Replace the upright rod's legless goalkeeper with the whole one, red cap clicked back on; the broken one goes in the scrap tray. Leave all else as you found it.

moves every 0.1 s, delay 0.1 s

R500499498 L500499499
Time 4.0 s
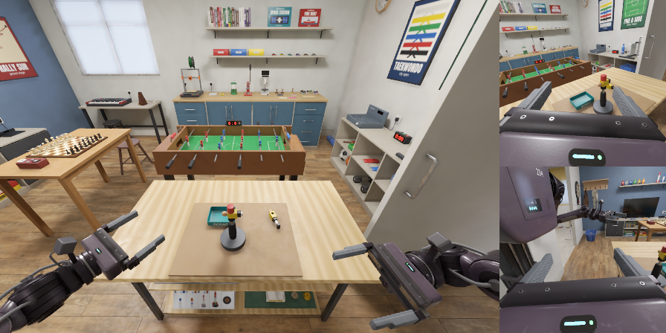C534 R550597292402507483483497599110e632555226 L431603334554507584582518446110e402609201 E505533

B503499505
B510498516
B519497532
B529496547
B536494559
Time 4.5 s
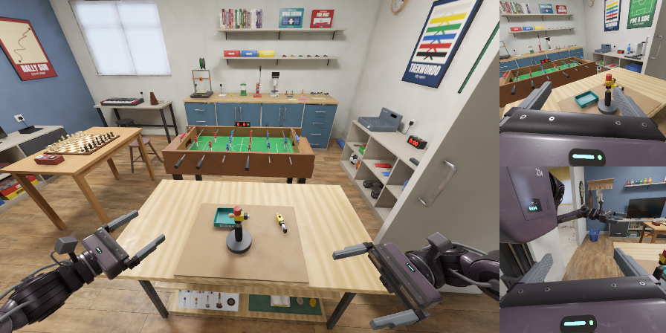C533 R550597293402507483483497599110e632555228 L431602335554507584582518446110e402609203 E505533

B540494565
B542494569
L498500498 B542494568
B538494563
B533496554
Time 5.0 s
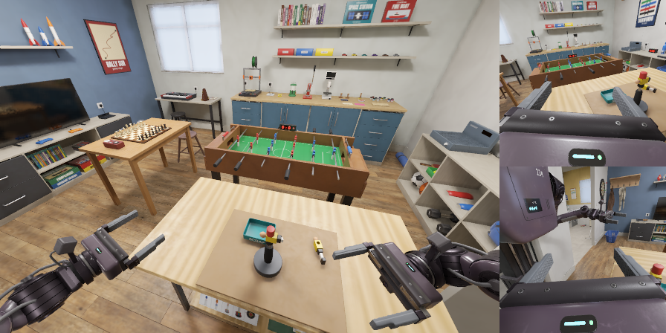C534 R550597292402507483483497598110e632555225 L430603334554507584582518446110e402609200 E505533

B525497542
B516497528
B507498512
hold
hold
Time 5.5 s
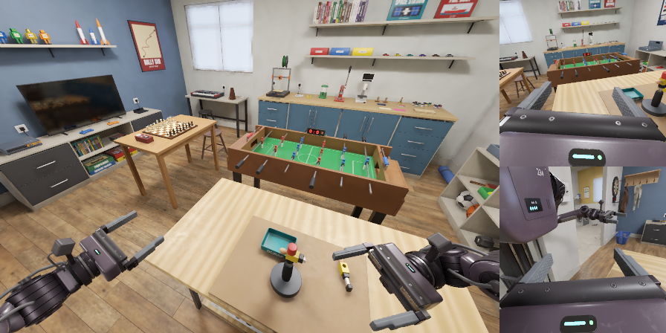C534 R549597292402507483483497598110e632554225 L430603333554507584582518446110e403609200 E505533

hold
hold
hold
hold
hold
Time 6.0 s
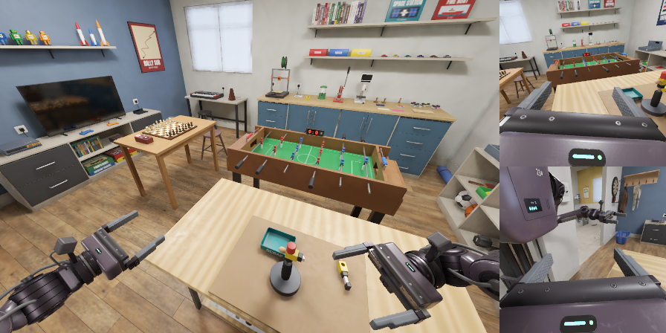C534 R550597292402507483483497599110e632555226 L431603334554507584582518446110e402609201 E505533

hold
L500499498
E499501
E488516
E468542
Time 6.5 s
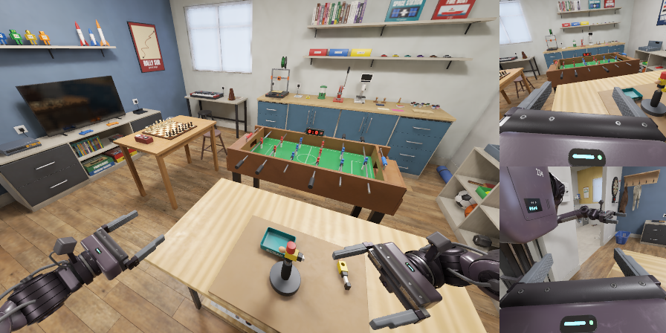C534 R549597293402507482482497598110e632554227 L429603333553507584583518447110e403609200 E504534

E449567
E443575
E453561
hold
hold
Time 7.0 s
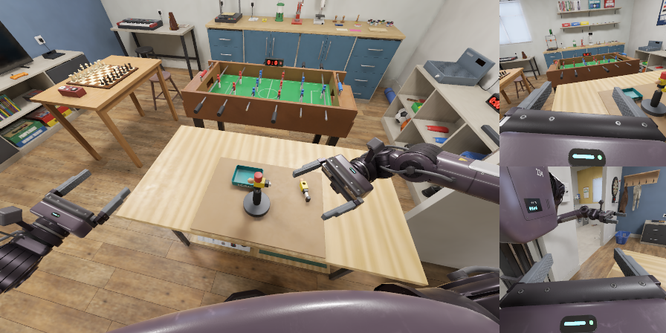C553 R532590306409507459459497591110e628548263 L406596317531507595593518468110e412602181 E490552

hold
hold
hold
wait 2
R497502500501502500500 L506501500498501501500
R493506503502505500495e501506498 L515502503496502502493
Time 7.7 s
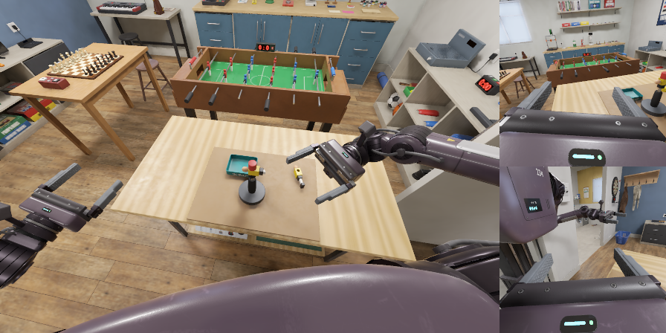C554 R530590307409507459459497591110e628547265 L406596316530508595593518469110e412601180 E489553

R488512506503509500500 L528504506493504503500
R484516509504513500490 L540505509490506505487
R484517511504516500500 L547507511488507506500
R485516512504518501492 L551508512487508507494
R486516513504518500500 L552508511486508507500
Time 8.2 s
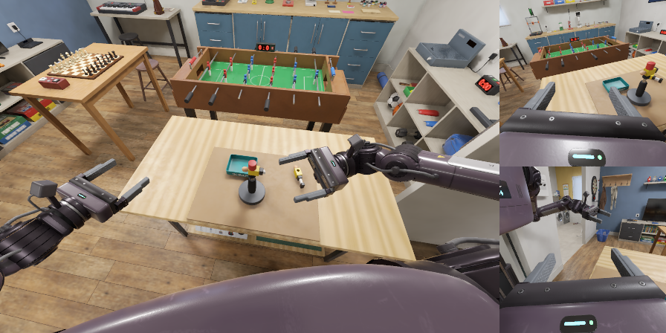C554 R522598313402508483482490598096e628548264 L428599322539529587587519455091e400599188 E489553

R487516513502518500496 L551507510486508506494
R489515511501516500500 L543506508489507506500
R492513509501513499500 L536505506491506505500e469480548
R494511507500511499496 L532505505491505504494e481491550
R495512506500512499500 L531505506491505504500e498509556
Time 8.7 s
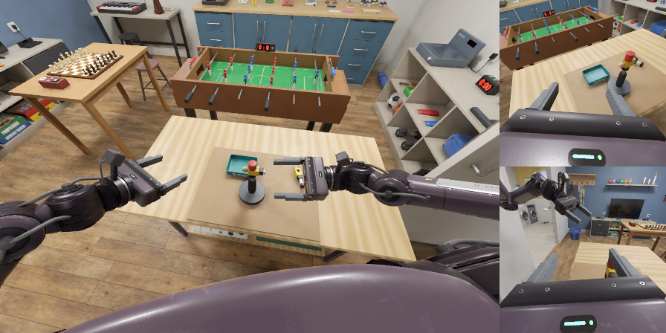C554 R517606319401509511510488599088e628552263 L450603326544551574579517441079e382591214 E489553

R496514507499512499500 L534504507491506504500e508516562
R496515507498513499496 L537504507490506504494e514512566
R497517507498514499500 L541505508489506505500e522507574
R499520506498516498496 L547505509488508506494e527498580
R501524505496517498500 L550505509487509507500e527482581
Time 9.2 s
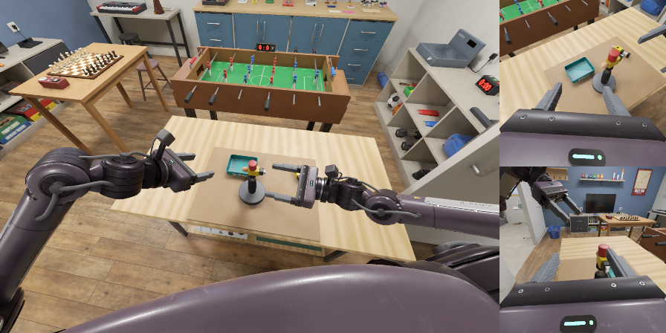C554 R515616323407512536535490593080e628559262 L472607331546568556570511430067e391596251 E489553

R502526505495517498495 L550505509487508507495e526467574
R503528502494517497500 L547505508487508507500e527460564
R505529500494517497495 L543504507488507506500e529459553
R505528499493516497500 L532503505491505505500e523466537
R504527500493516496500 L520501502495503503500e515475522
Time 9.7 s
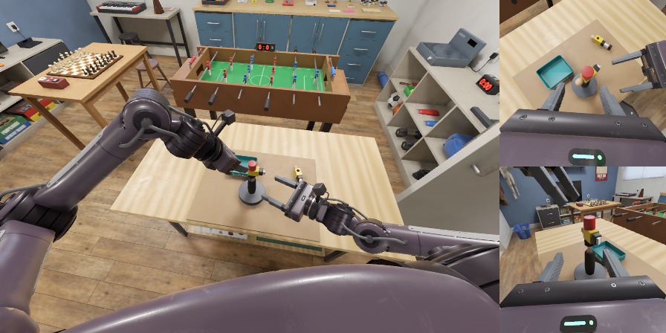C554 R517631325424522561562498578070e625572256 L496610336543584533559501420062e405577283 E489553

R498530503495511497500 L508500500497502501500e507487510
R491534507498505498500 L501499499499501500497e502496503
R489528509499501499500
R492518507 L500499499501500499497
R496508503 L500499499500500499497
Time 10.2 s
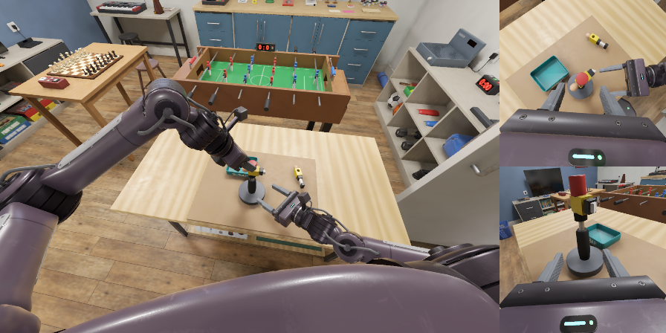C554 R514647329431528567570500571070e619588252 L498610336543585530558500419059e407573285 E489553

R498502500 L500499499500500500500
hold
L499499498
hold
hold
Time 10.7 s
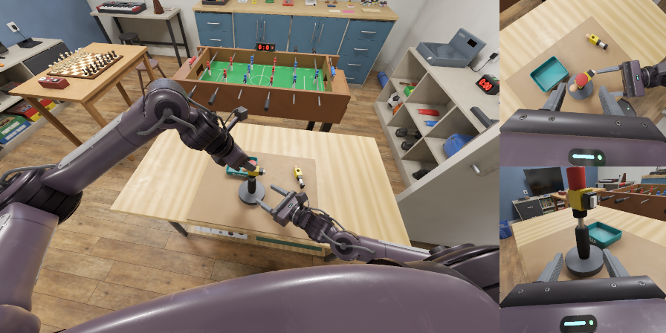C554 R514647329431528567570500571070e619589252 L498610336542585530558500419059e407573285 E489553

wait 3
L499499498
R499499498
L498499498
R499499498
hold
hold
R495501503500500500496 L501503500
R490503509500500500486 L503507502500500500491e499496501
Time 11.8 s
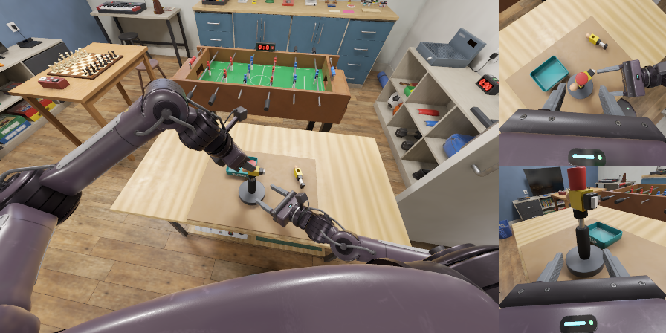C554 R513647329431528567570500572070e618590253 L498610336542585530558500419059e407574285 E489553

R482505517 L506513504e501493503
R476507522 L507517507e502495503
R476508523 L508518507e505500503
R479507520500500500486 L507515505
R483505515 L505512502500500500486
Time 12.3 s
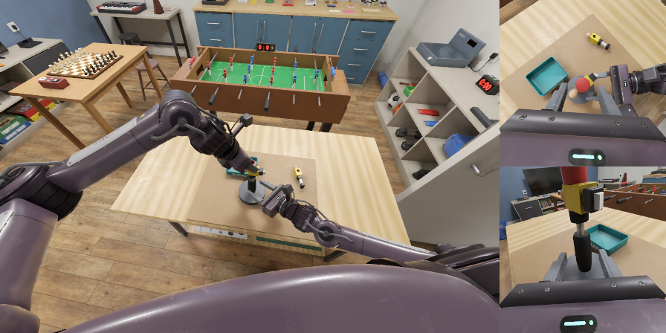C554 R503651340431528567570500571049e608602257 L502618340542585530558500419050e409572287 E489553

R488503509 L504508501
R494501504 L502504500
hold
hold
R499499499500500500460 L499499499501500500464
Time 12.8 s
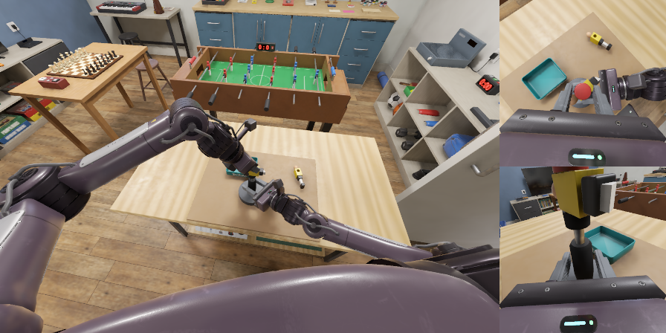C554 R499653344431528567570500571042e605605258 L504622341542586530558500419036e410574287 E489553

R499499499500500500460
R499499499500500500460
hold
R500499499501500500460
hold
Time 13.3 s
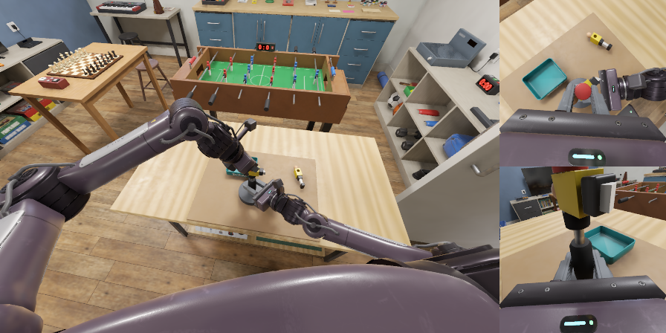C554 R499653344431528567570500571032e605605258 L504622341542585530558500419027e409574287 E489553

hold
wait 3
R499501498 L499494498
R499503498 L499489498
L500482498
L499483498e501486505
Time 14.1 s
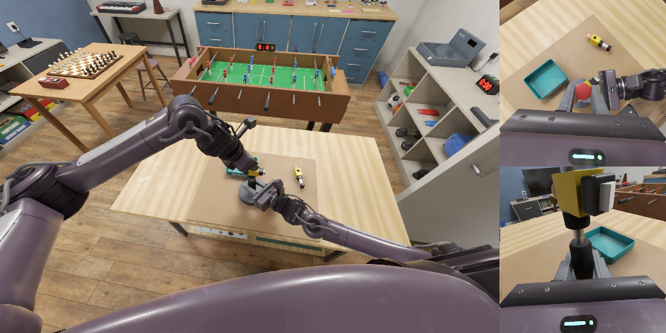C554 R499653344431527567570500571032e605605259 L504618341542585531558501419027e409572288 E489553

L500483499e498481505
L499484499e499484504
L499491499
hold
L499499499
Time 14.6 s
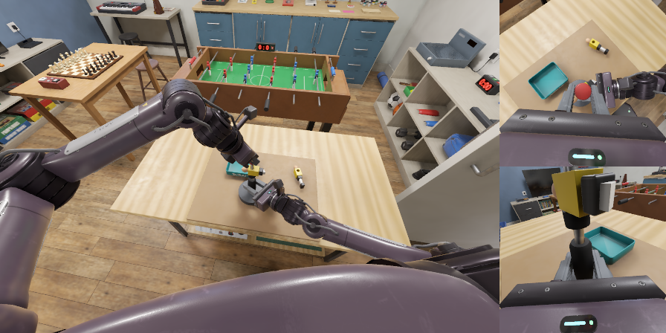C554 R499653344431527567570500571032e605605259 L504612341542585530558500419027e409566289 E489553

hold
R499499499500500500500
hold
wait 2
R499499499500500500516 L494497500
R500499498500500500517 L487495501e492492497
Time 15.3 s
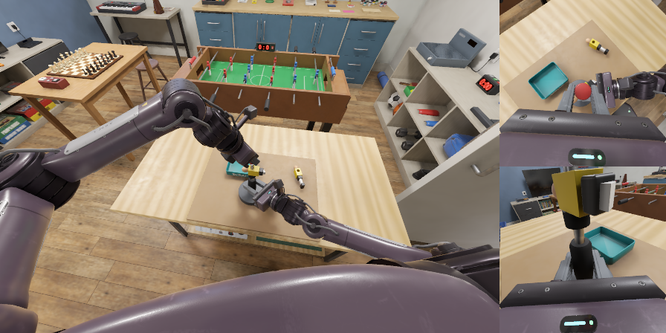C554 R499653344431527567570500571032e605605258 L503612341542585531558500419027e408566289 E489553

R504500494500500499500 L477491503e485491493
R510499488499500499522 L468486506e480492489
R520492478 L461483507e476486486
R526484475500500499504 L458482507e474478484
R525479478499497496500 L460483507
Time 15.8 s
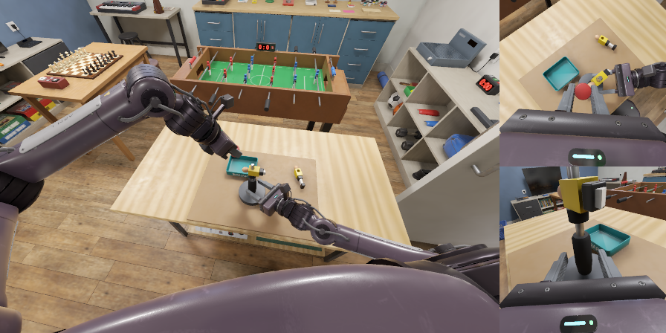C554 R507649337431528567570500571056e613597255 L486605345542585531558500419027e397558282 E489553

R519475485496493493500 L464485507
R513473492495490490500 L474491506
R510471497494489487500 L484494504e495493496
R508469498494489487500 L493497501e498493499
R508468498494488487500 L498498499
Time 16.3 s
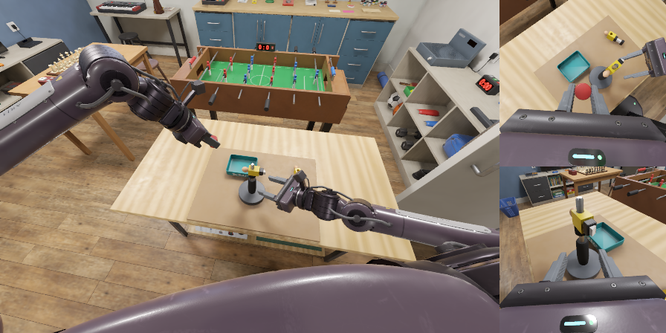C554 R514634332429548551556495583056e625572262 L474600348542585530558500419027e391553277 E489553

R508469498493488487500
R508469499493489487500
R504473500493489487500
R500479503494489487500
R494485506494489487500
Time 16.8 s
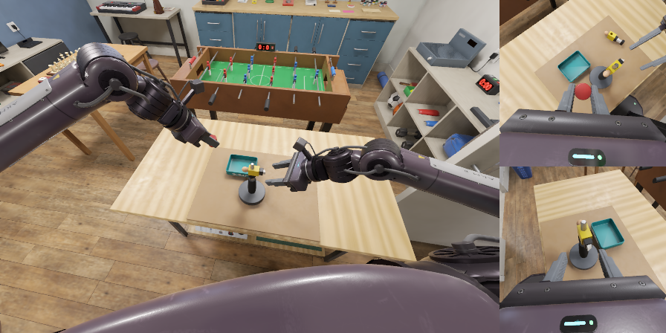C554 R517620333435570530536494593056e624567269 L474600348542585531558500419027e391553277 E489553

R489489508493489487500
R483494509493489488500e458525555
R479499509494489489500e459510552
R482502507496492491500e468500539 L499499498500500499500
R489501503498495494500e479497524
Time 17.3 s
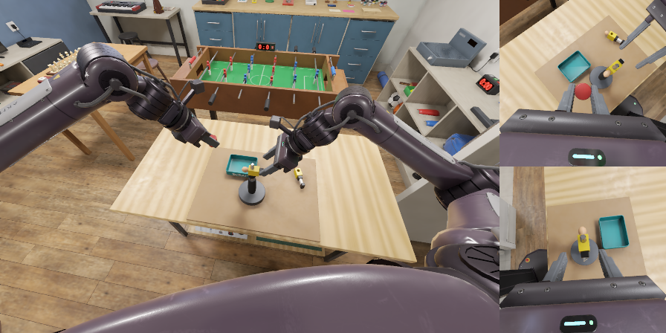C554 R510617338447584510518499598056e606577292 L474600347543585530558500419027e391553276 E489553

R495500500
hold
hold
hold
hold
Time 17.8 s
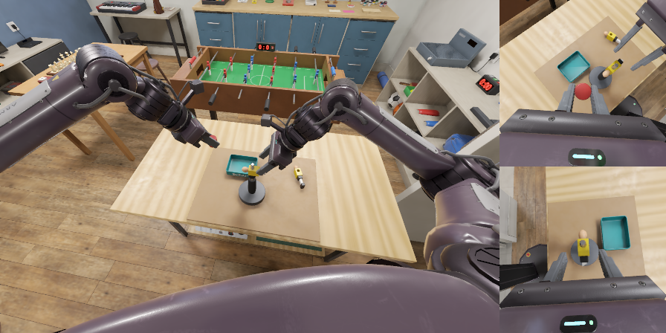C554 R509618339449586509516499599056e604577295 L474600347543585530558500419027e391553277 E489553

hold
R496505499500500500495e498498503
R493511499499501500490e498496504
R490517501e496497505
R488520502500501500476e494499506
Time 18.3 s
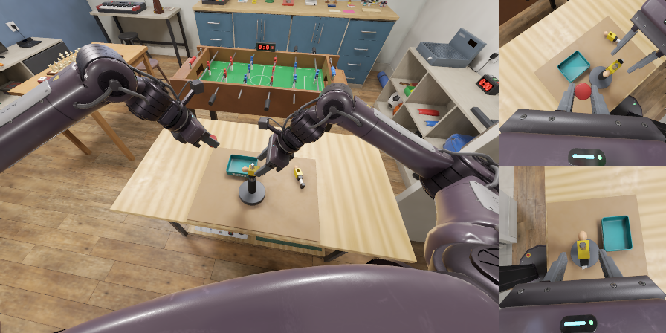C554 R506623339449586508517501599056e603576297 L474600347543585530558500419027e391554277 E489553

R489518501e493503505
R492513500
R495506499
hold
L500499498
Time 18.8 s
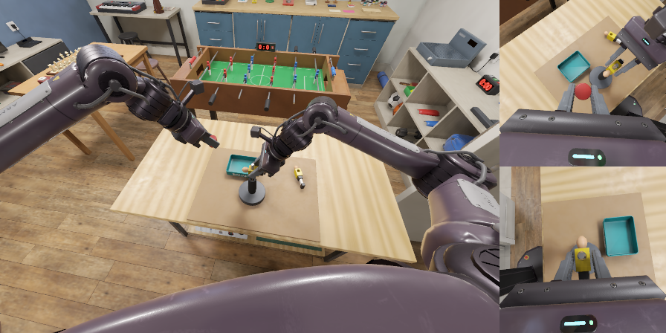C554 R503629340449586508517500599032e601577298 L474600347543585530558500419027e391554277 E489553

R501500499500500500468
R500500499
hold
hold
hold
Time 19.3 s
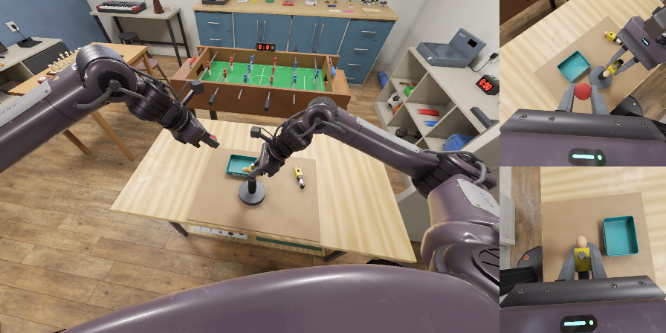C554 R503629340449586508517501599023e601577298 L474600347543585530558500419027e391554277 E489553

hold
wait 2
R500495499
R500489499
R500482498
R500476498e499487507
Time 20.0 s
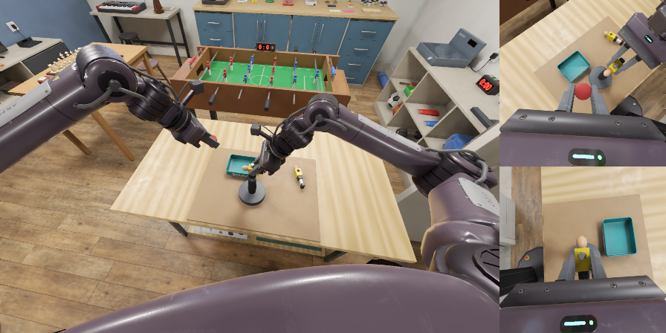C554 R503625340449586508517500599023e601576298 L474600347543585530558500419027e391554277 E489553

R500473499e500481508
R501474499e501480507
R500479498e499484506
R500487498e499490504
R500494499e499495502
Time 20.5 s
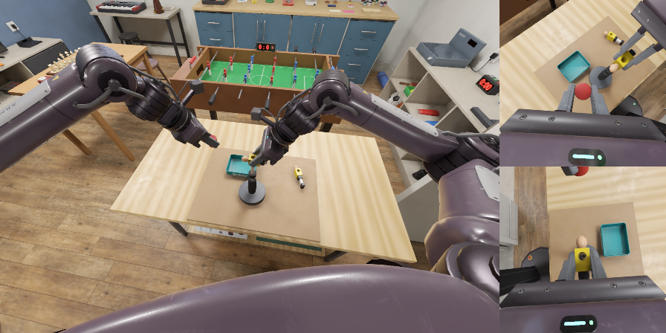C554 R503613340449586508517501599023e602566301 L474600347543585530558500419027e391553277 E489553

hold
hold
hold
R497500505
R494503514
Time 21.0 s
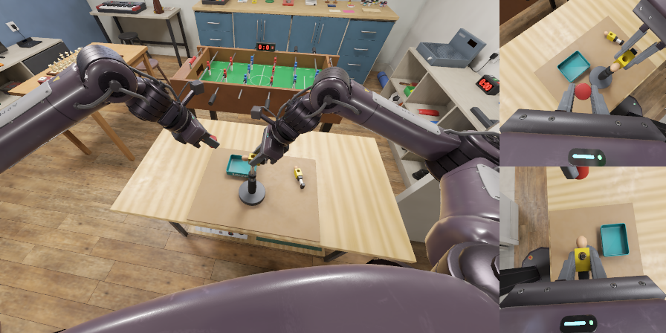C554 R502613341449586508517501599023e602566302 L474600347543585530558500419027e391554277 E489553

R489508526
R486513537501500500500
R484519542
R484525542
R485533537
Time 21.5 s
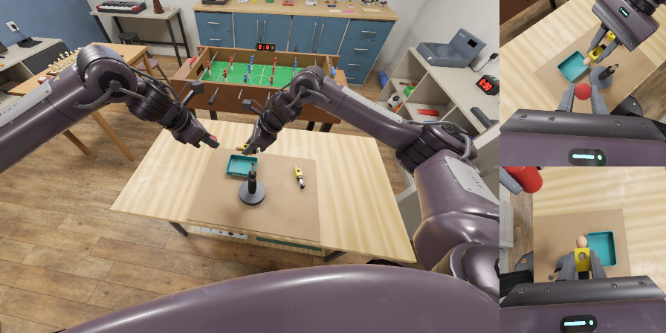C554 R495622361449586508517501599023e588569309 L474600347543585530558500419027e391554276 E489553

R488540531
R492546521501500500500
R496551513
R498553507
R499552504
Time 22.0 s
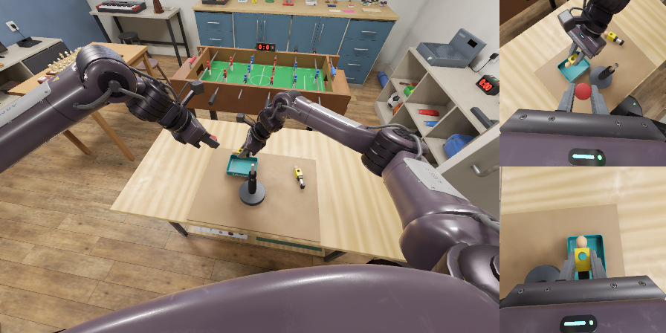C554 R491648372449586508516500599023e576576312 L474600347543585530558500419027e391554276 E489553

R499543502
R500532500
R500521498
R501513498
R501506498
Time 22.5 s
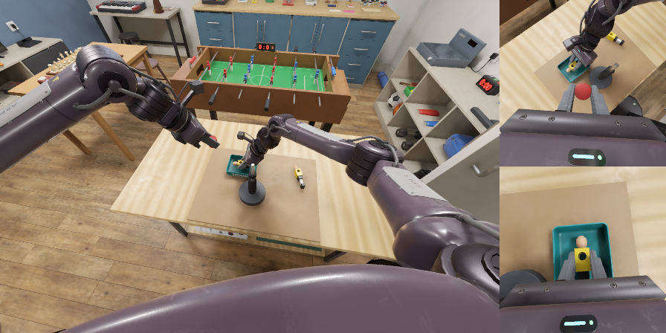C554 R490665373449586509516500599023e571582311 L474600347543585530558500419027e391554276 E489553

hold
R500499498
hold
R500499499500500500512
hold
hold
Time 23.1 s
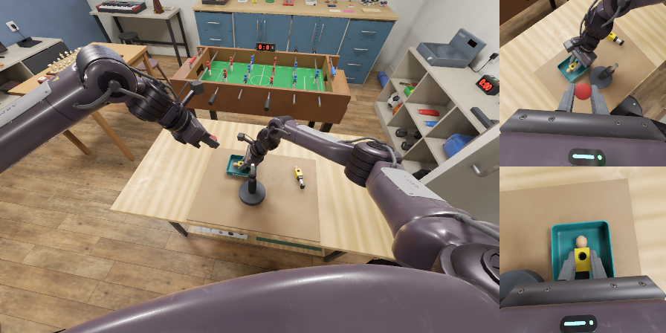C554 R491665373449586509516500599023e570582311 L474600347543585530558500419027e391554276 E489553

hold
hold
hold
R501497498
R500492498
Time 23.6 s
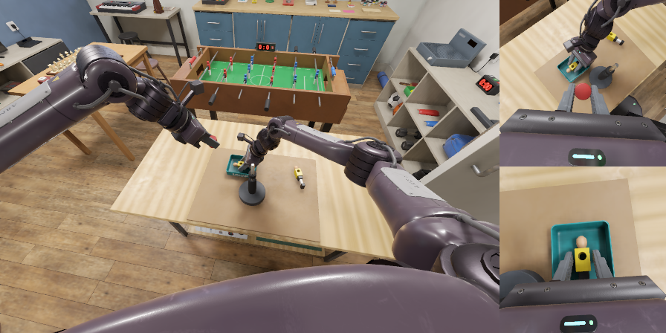C554 R491665373449586509516500599035e571582311 L474600347543585530558500419027e391554276 E489553

R501485498500500500507
R505474498
R510466497500502500500
R516471495500509500500
R521480495500515500504
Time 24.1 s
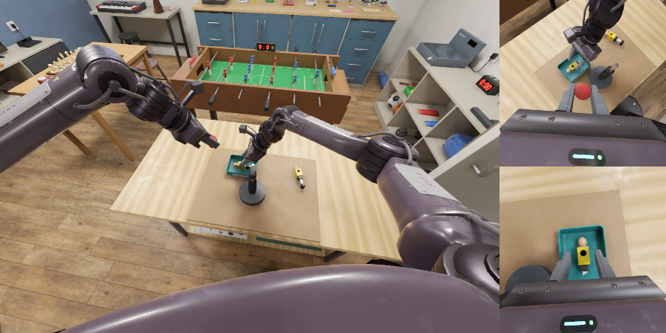C554 R495652372450586512522500597042e580578310 L474600347543585530558500419027e391554276 E489553

R526486494500517500500
R529489493500518500500
R529492493500518500500
R526494494500518500504
R525497494500518500500
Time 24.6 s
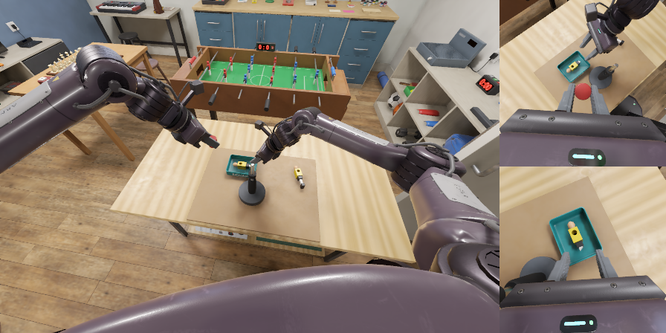C554 R509647369457586528554500584050e596578301 L474600347543585530558500419027e391554276 E489553

R525499494500518500500
R527500494500518500500
R528501494500518500504
R530502493500517500500
R531503492499517500500
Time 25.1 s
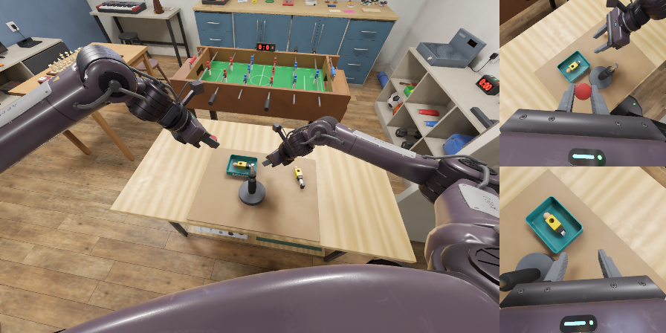C554 R524647367468586541579500561054e606577293 L474600347543585530558500419027e391554277 E489553

R533504492499518500500
R534505492500518500503
R535507491500518499500
R536508490500518499500
R535508490500517500500
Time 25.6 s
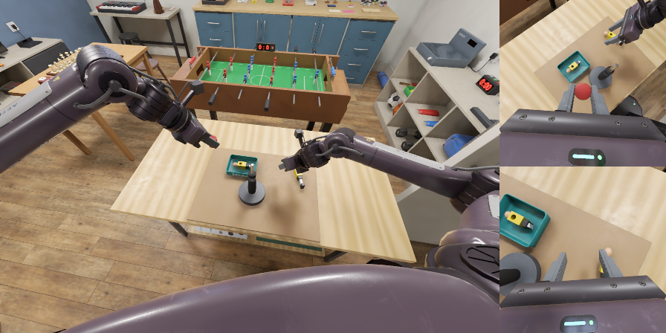C554 R544651362484586548595500531057e614574284 L474600347543585530558500419027e391554277 E489553

R532508491500515500503
R523506493500511500500
R513503495500506500500
R505500498
R501499499500501499500
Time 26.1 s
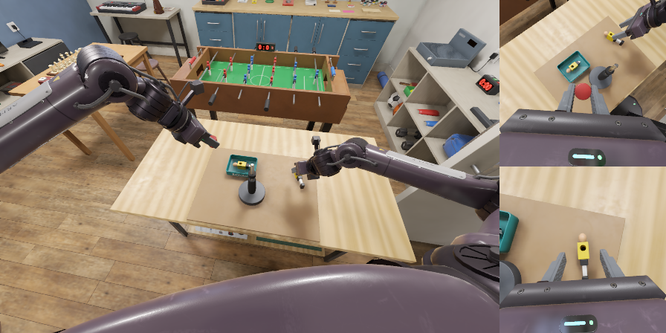C554 R554654360492586550599501514060e618572279 L474600347543585530558500419027e391554277 E489553

hold
hold
R499503499500500500495
R498508500500500500486
R498515502
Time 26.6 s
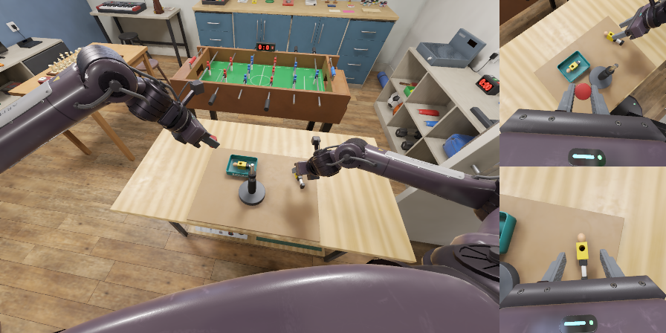C554 R554656360493586550599500513055e617573280 L474600347543585530558500419027e391554277 E489553

R497519504
R498519505
R498515507501500500486
R498511506
R498508504
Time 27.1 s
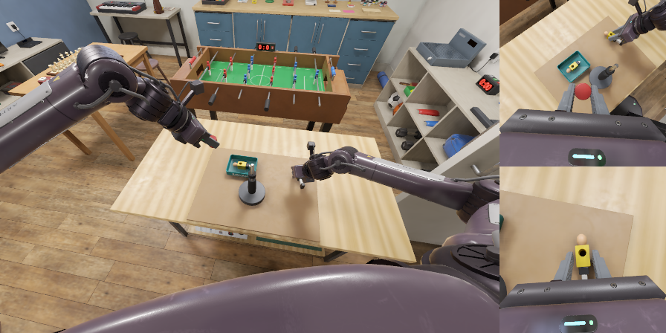C554 R553665364493586550599500513032e614578282 L474600347543585530558500419027e391554277 E489553

R500504501
hold
hold
R499499499500500500468
hold
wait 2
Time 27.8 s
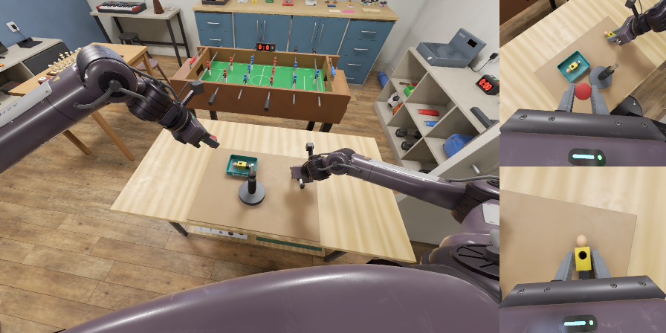C554 R553666364493586550599500513032e614579282 L474600347543585530558500419027e391554277 E489553

hold
hold
hold
hold
R500492499
R499483499
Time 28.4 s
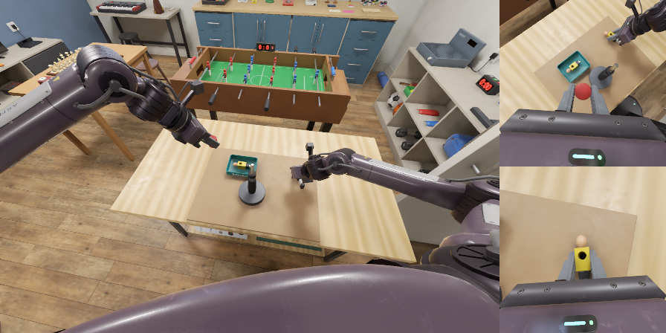C554 R553665364493586550599500513023e614578282 L474600347543585530558500419027e391554277 E489553

R497470498500499500500
R493459496500498500500
R486453493500493500500
R480452489500488500500
R476453487499487500500
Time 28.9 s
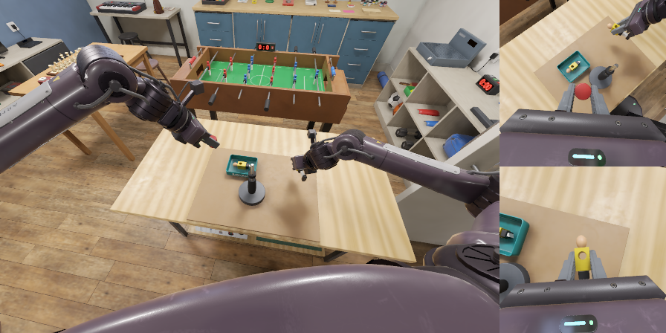C554 R548644362488586550597500523023e617571282 L474600347543585530558500419027e391554277 E489553

R473453487499487500500
R471454487500486500500
R470456485500485500500
R465460482500485500500
R460466480500484500500e485493523
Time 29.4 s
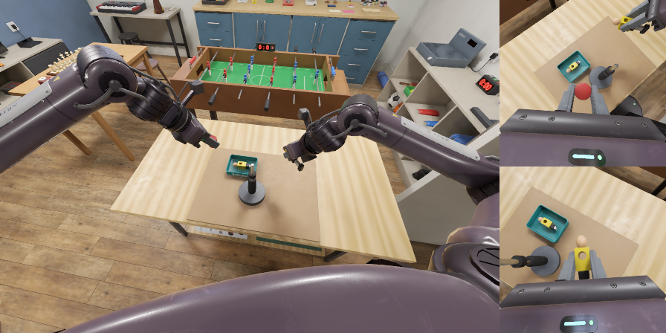C554 R532620354475586545588500548023e614568288 L474600347543585530558500419027e391554277 E489553

R455474479500484500500e483487526
R453482477500484500500e481483526
R454491477499486500500e480486525
R458498478500488500500e480490522
R469501483500491500500e484495516
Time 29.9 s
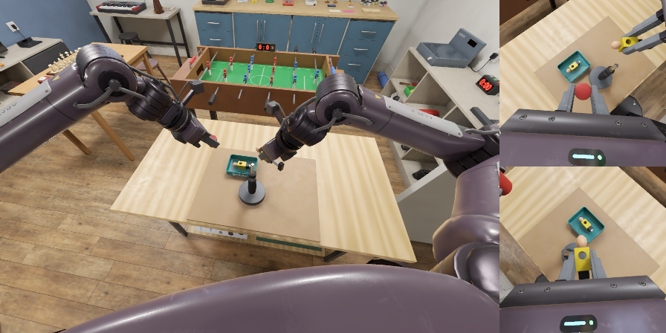C554 R508612343464586536571500570023e604560301 L474600347543585530558500419027e391554277 E489553

R482501490500494500500e490499509
R492500495
hold
hold
hold
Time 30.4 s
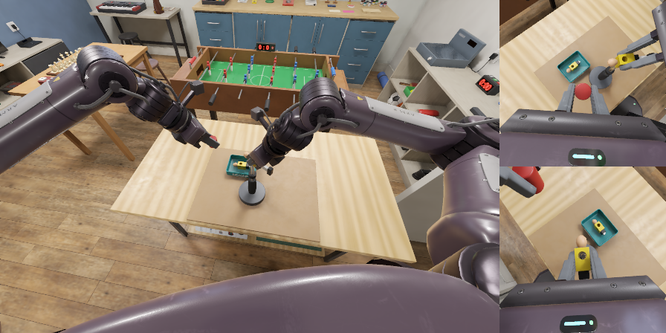C554 R503613340462586534567500574023e601560304 L474600347543585530558500419027e391554277 E489553

hold
hold
R500503499
R499507498
R499509498
R499511499
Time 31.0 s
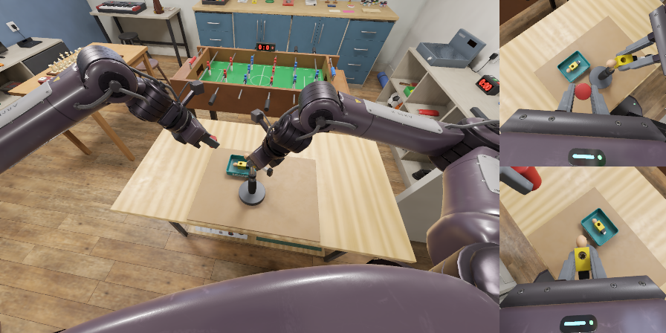C554 R503616340462586534567500574023e601561303 L474600347543585530558500419027e391554277 E489553

R500515499
R500517499
R500520499
R500521499
R500517498
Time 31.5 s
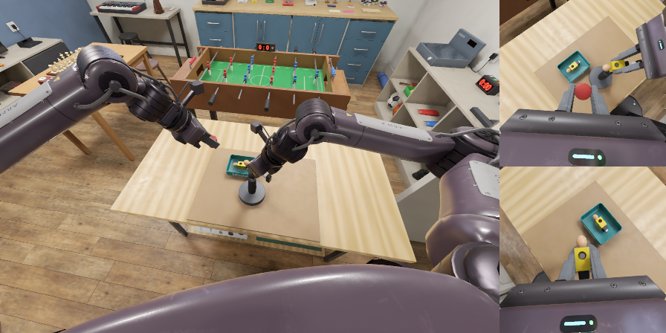C554 R503626340463586534567500574023e602566302 L474600347543585530558500419027e391554277 E489553

R500511498
R500505498
R500501499
hold
hold
R500500499500500500512
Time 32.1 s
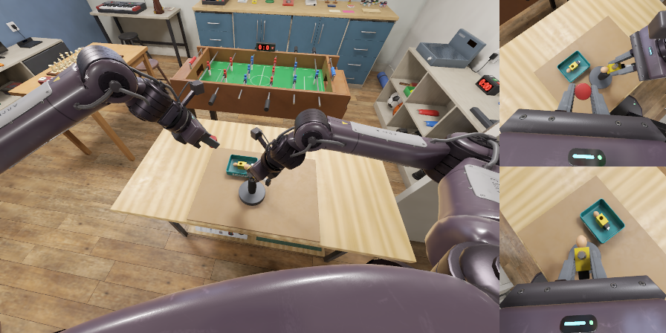C554 R503629340462586534567500574023e602567301 L474600347543585530558500419027e391554277 E489553

hold
hold
hold
hold
hold
R501496497500500500504 L502500497
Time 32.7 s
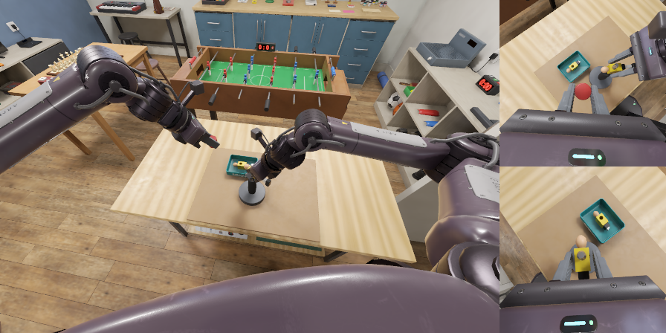C554 R503629340462586534567500574035e602567301 L474600347543585530558500419027e391554277 E489553

R503491496 L506502496
R508483493500500500514 L513507493
R515474490 L521511489
R525473494 L529515486500500501500
R536480502 L535517483
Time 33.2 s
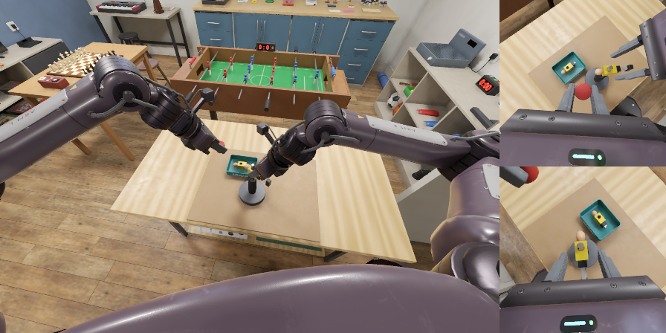C554 R510620337462586534567500574053e608562297 L483605343542585530558500419027e395556280 E489553

R544488510 L536518483
R546494514 L532517485
R544497515 L523513489
R540497515 L514508492
R531497511 L507503495
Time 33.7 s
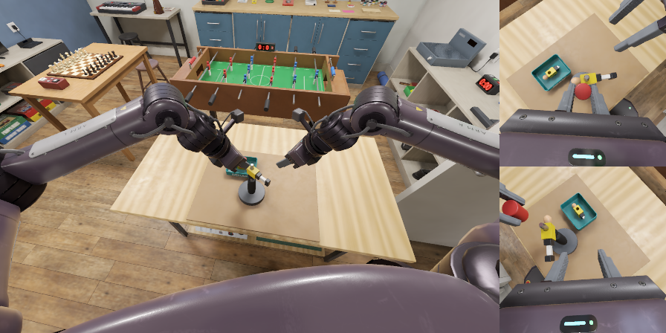C554 R533616345462586534567500574053e621556280 L497613337542586530558500419027e401561285 E489553

R520498506
R510498503
hold
L499499498
hold
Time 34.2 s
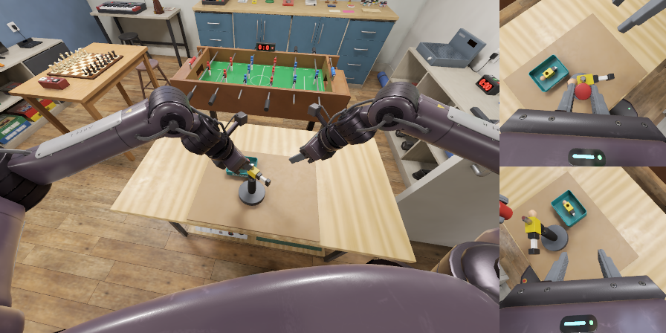C554 R539616347462586534567500574053e623555276 L498614336542585530558500419027e402561285 E489553

hold
L504499502
L509500506
L512502508
L512505508
L507508505
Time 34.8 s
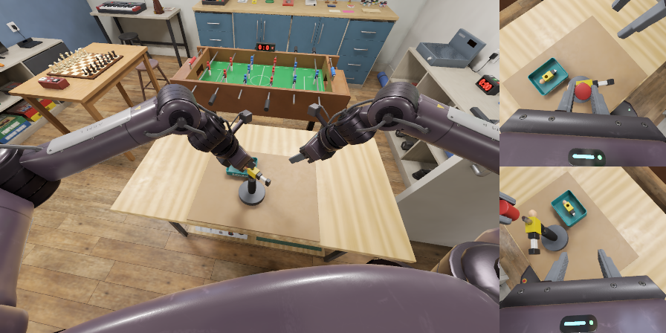C554 R539616347462586534567500574053e623555276 L502615340542586530558500419027e407561288 E489553

L502510501
L499512498
L498515498
L499516499
L499511499
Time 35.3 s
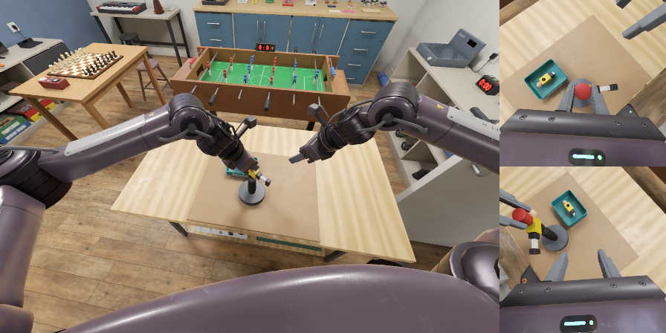C554 R539616347462586534567500574053e623555277 L504622341542585530558500419027e407565288 E489553

L499510498
L499513498
hold
hold
L499509498
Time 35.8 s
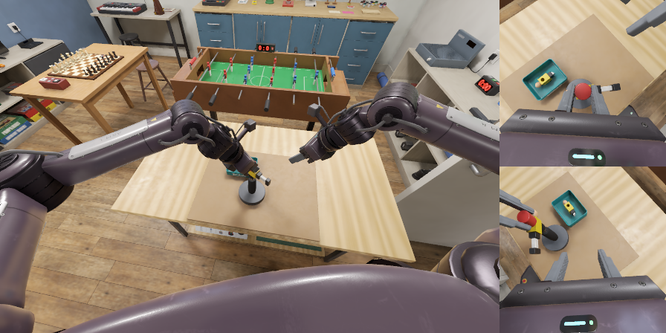C554 R539616348462586534567500574053e623555278 L504622342543585531558500419027e407565289 E489553

L499505498
L499500498
L499497498
L499496498
hold
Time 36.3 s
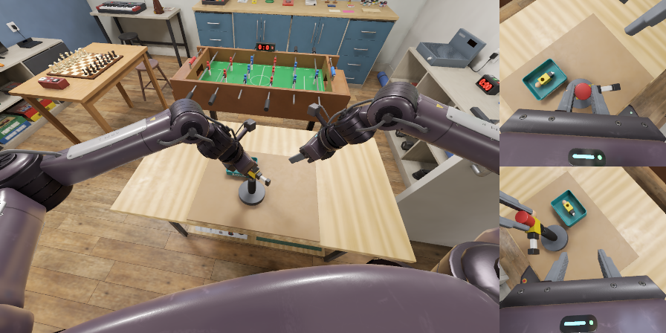C554 R539616347462586534567500574053e623555276 L504622340543585531558500419027e407565288 E489553

hold
hold
L499499498500500500500
hold
hold
hold
L499499499
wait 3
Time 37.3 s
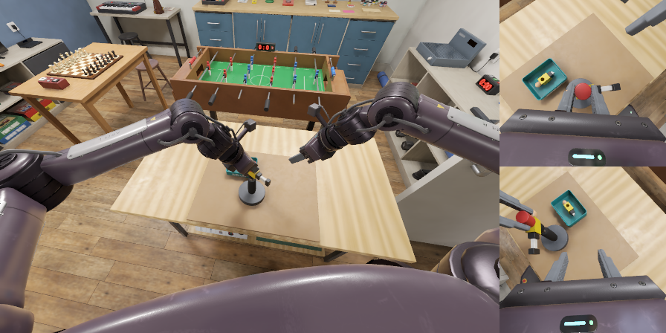C554 R539616347462586534567500574053e623555276 L504622341543585531558500419027e407565288 E489553

L499499499500500500513
hold
hold
hold
L499500498500500500505
L497496497
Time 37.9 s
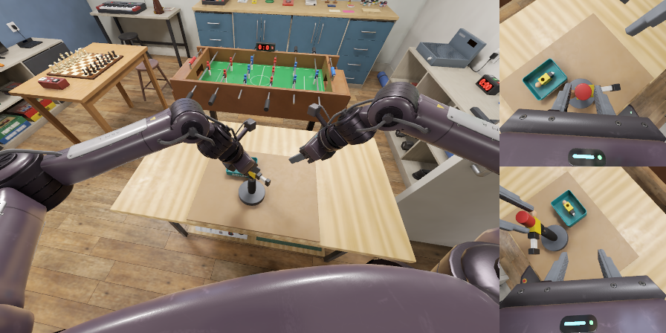C554 R539616347462586534567500574053e623555276 L504622341543585531558500419045e407565288 E489553

L495489495500500500515
L489480492
L481473488
L471473485
L461479483
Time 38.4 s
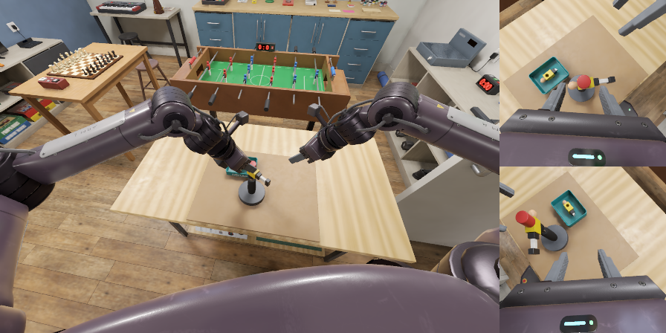C554 R539616347462586534567500574053e622555276 L496612336543585531558500419060e399560284 E489553

L456485485
L458490486
L467494489
L479496493
L489497496
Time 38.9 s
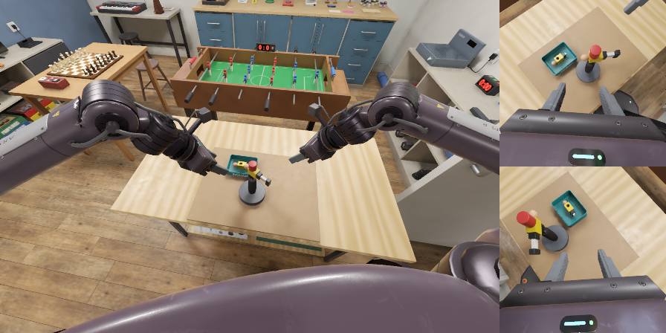C554 R540615347462586534567500574053e623555277 L477606331543585531558500419060e386558271 E489553

hold
hold
hold
hold
hold
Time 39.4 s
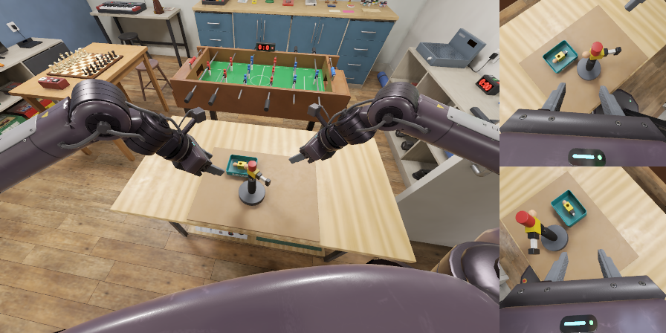C554 R539616347462586534567500574053e623555277 L476606330543585530558500419060e385558270 E489553

hold
hold
hold
hold
hold
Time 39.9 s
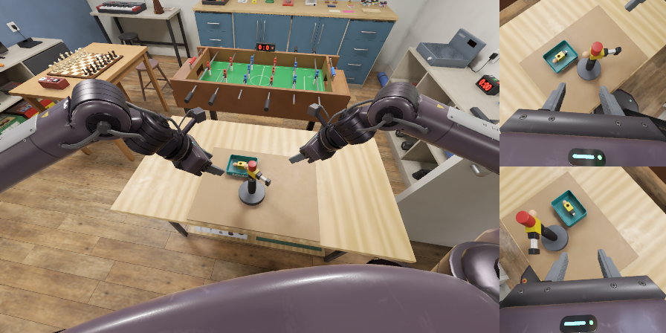C554 R539616347462586534567500574053e623555277 L476606330543585530558500419060e385558270 E489553

done
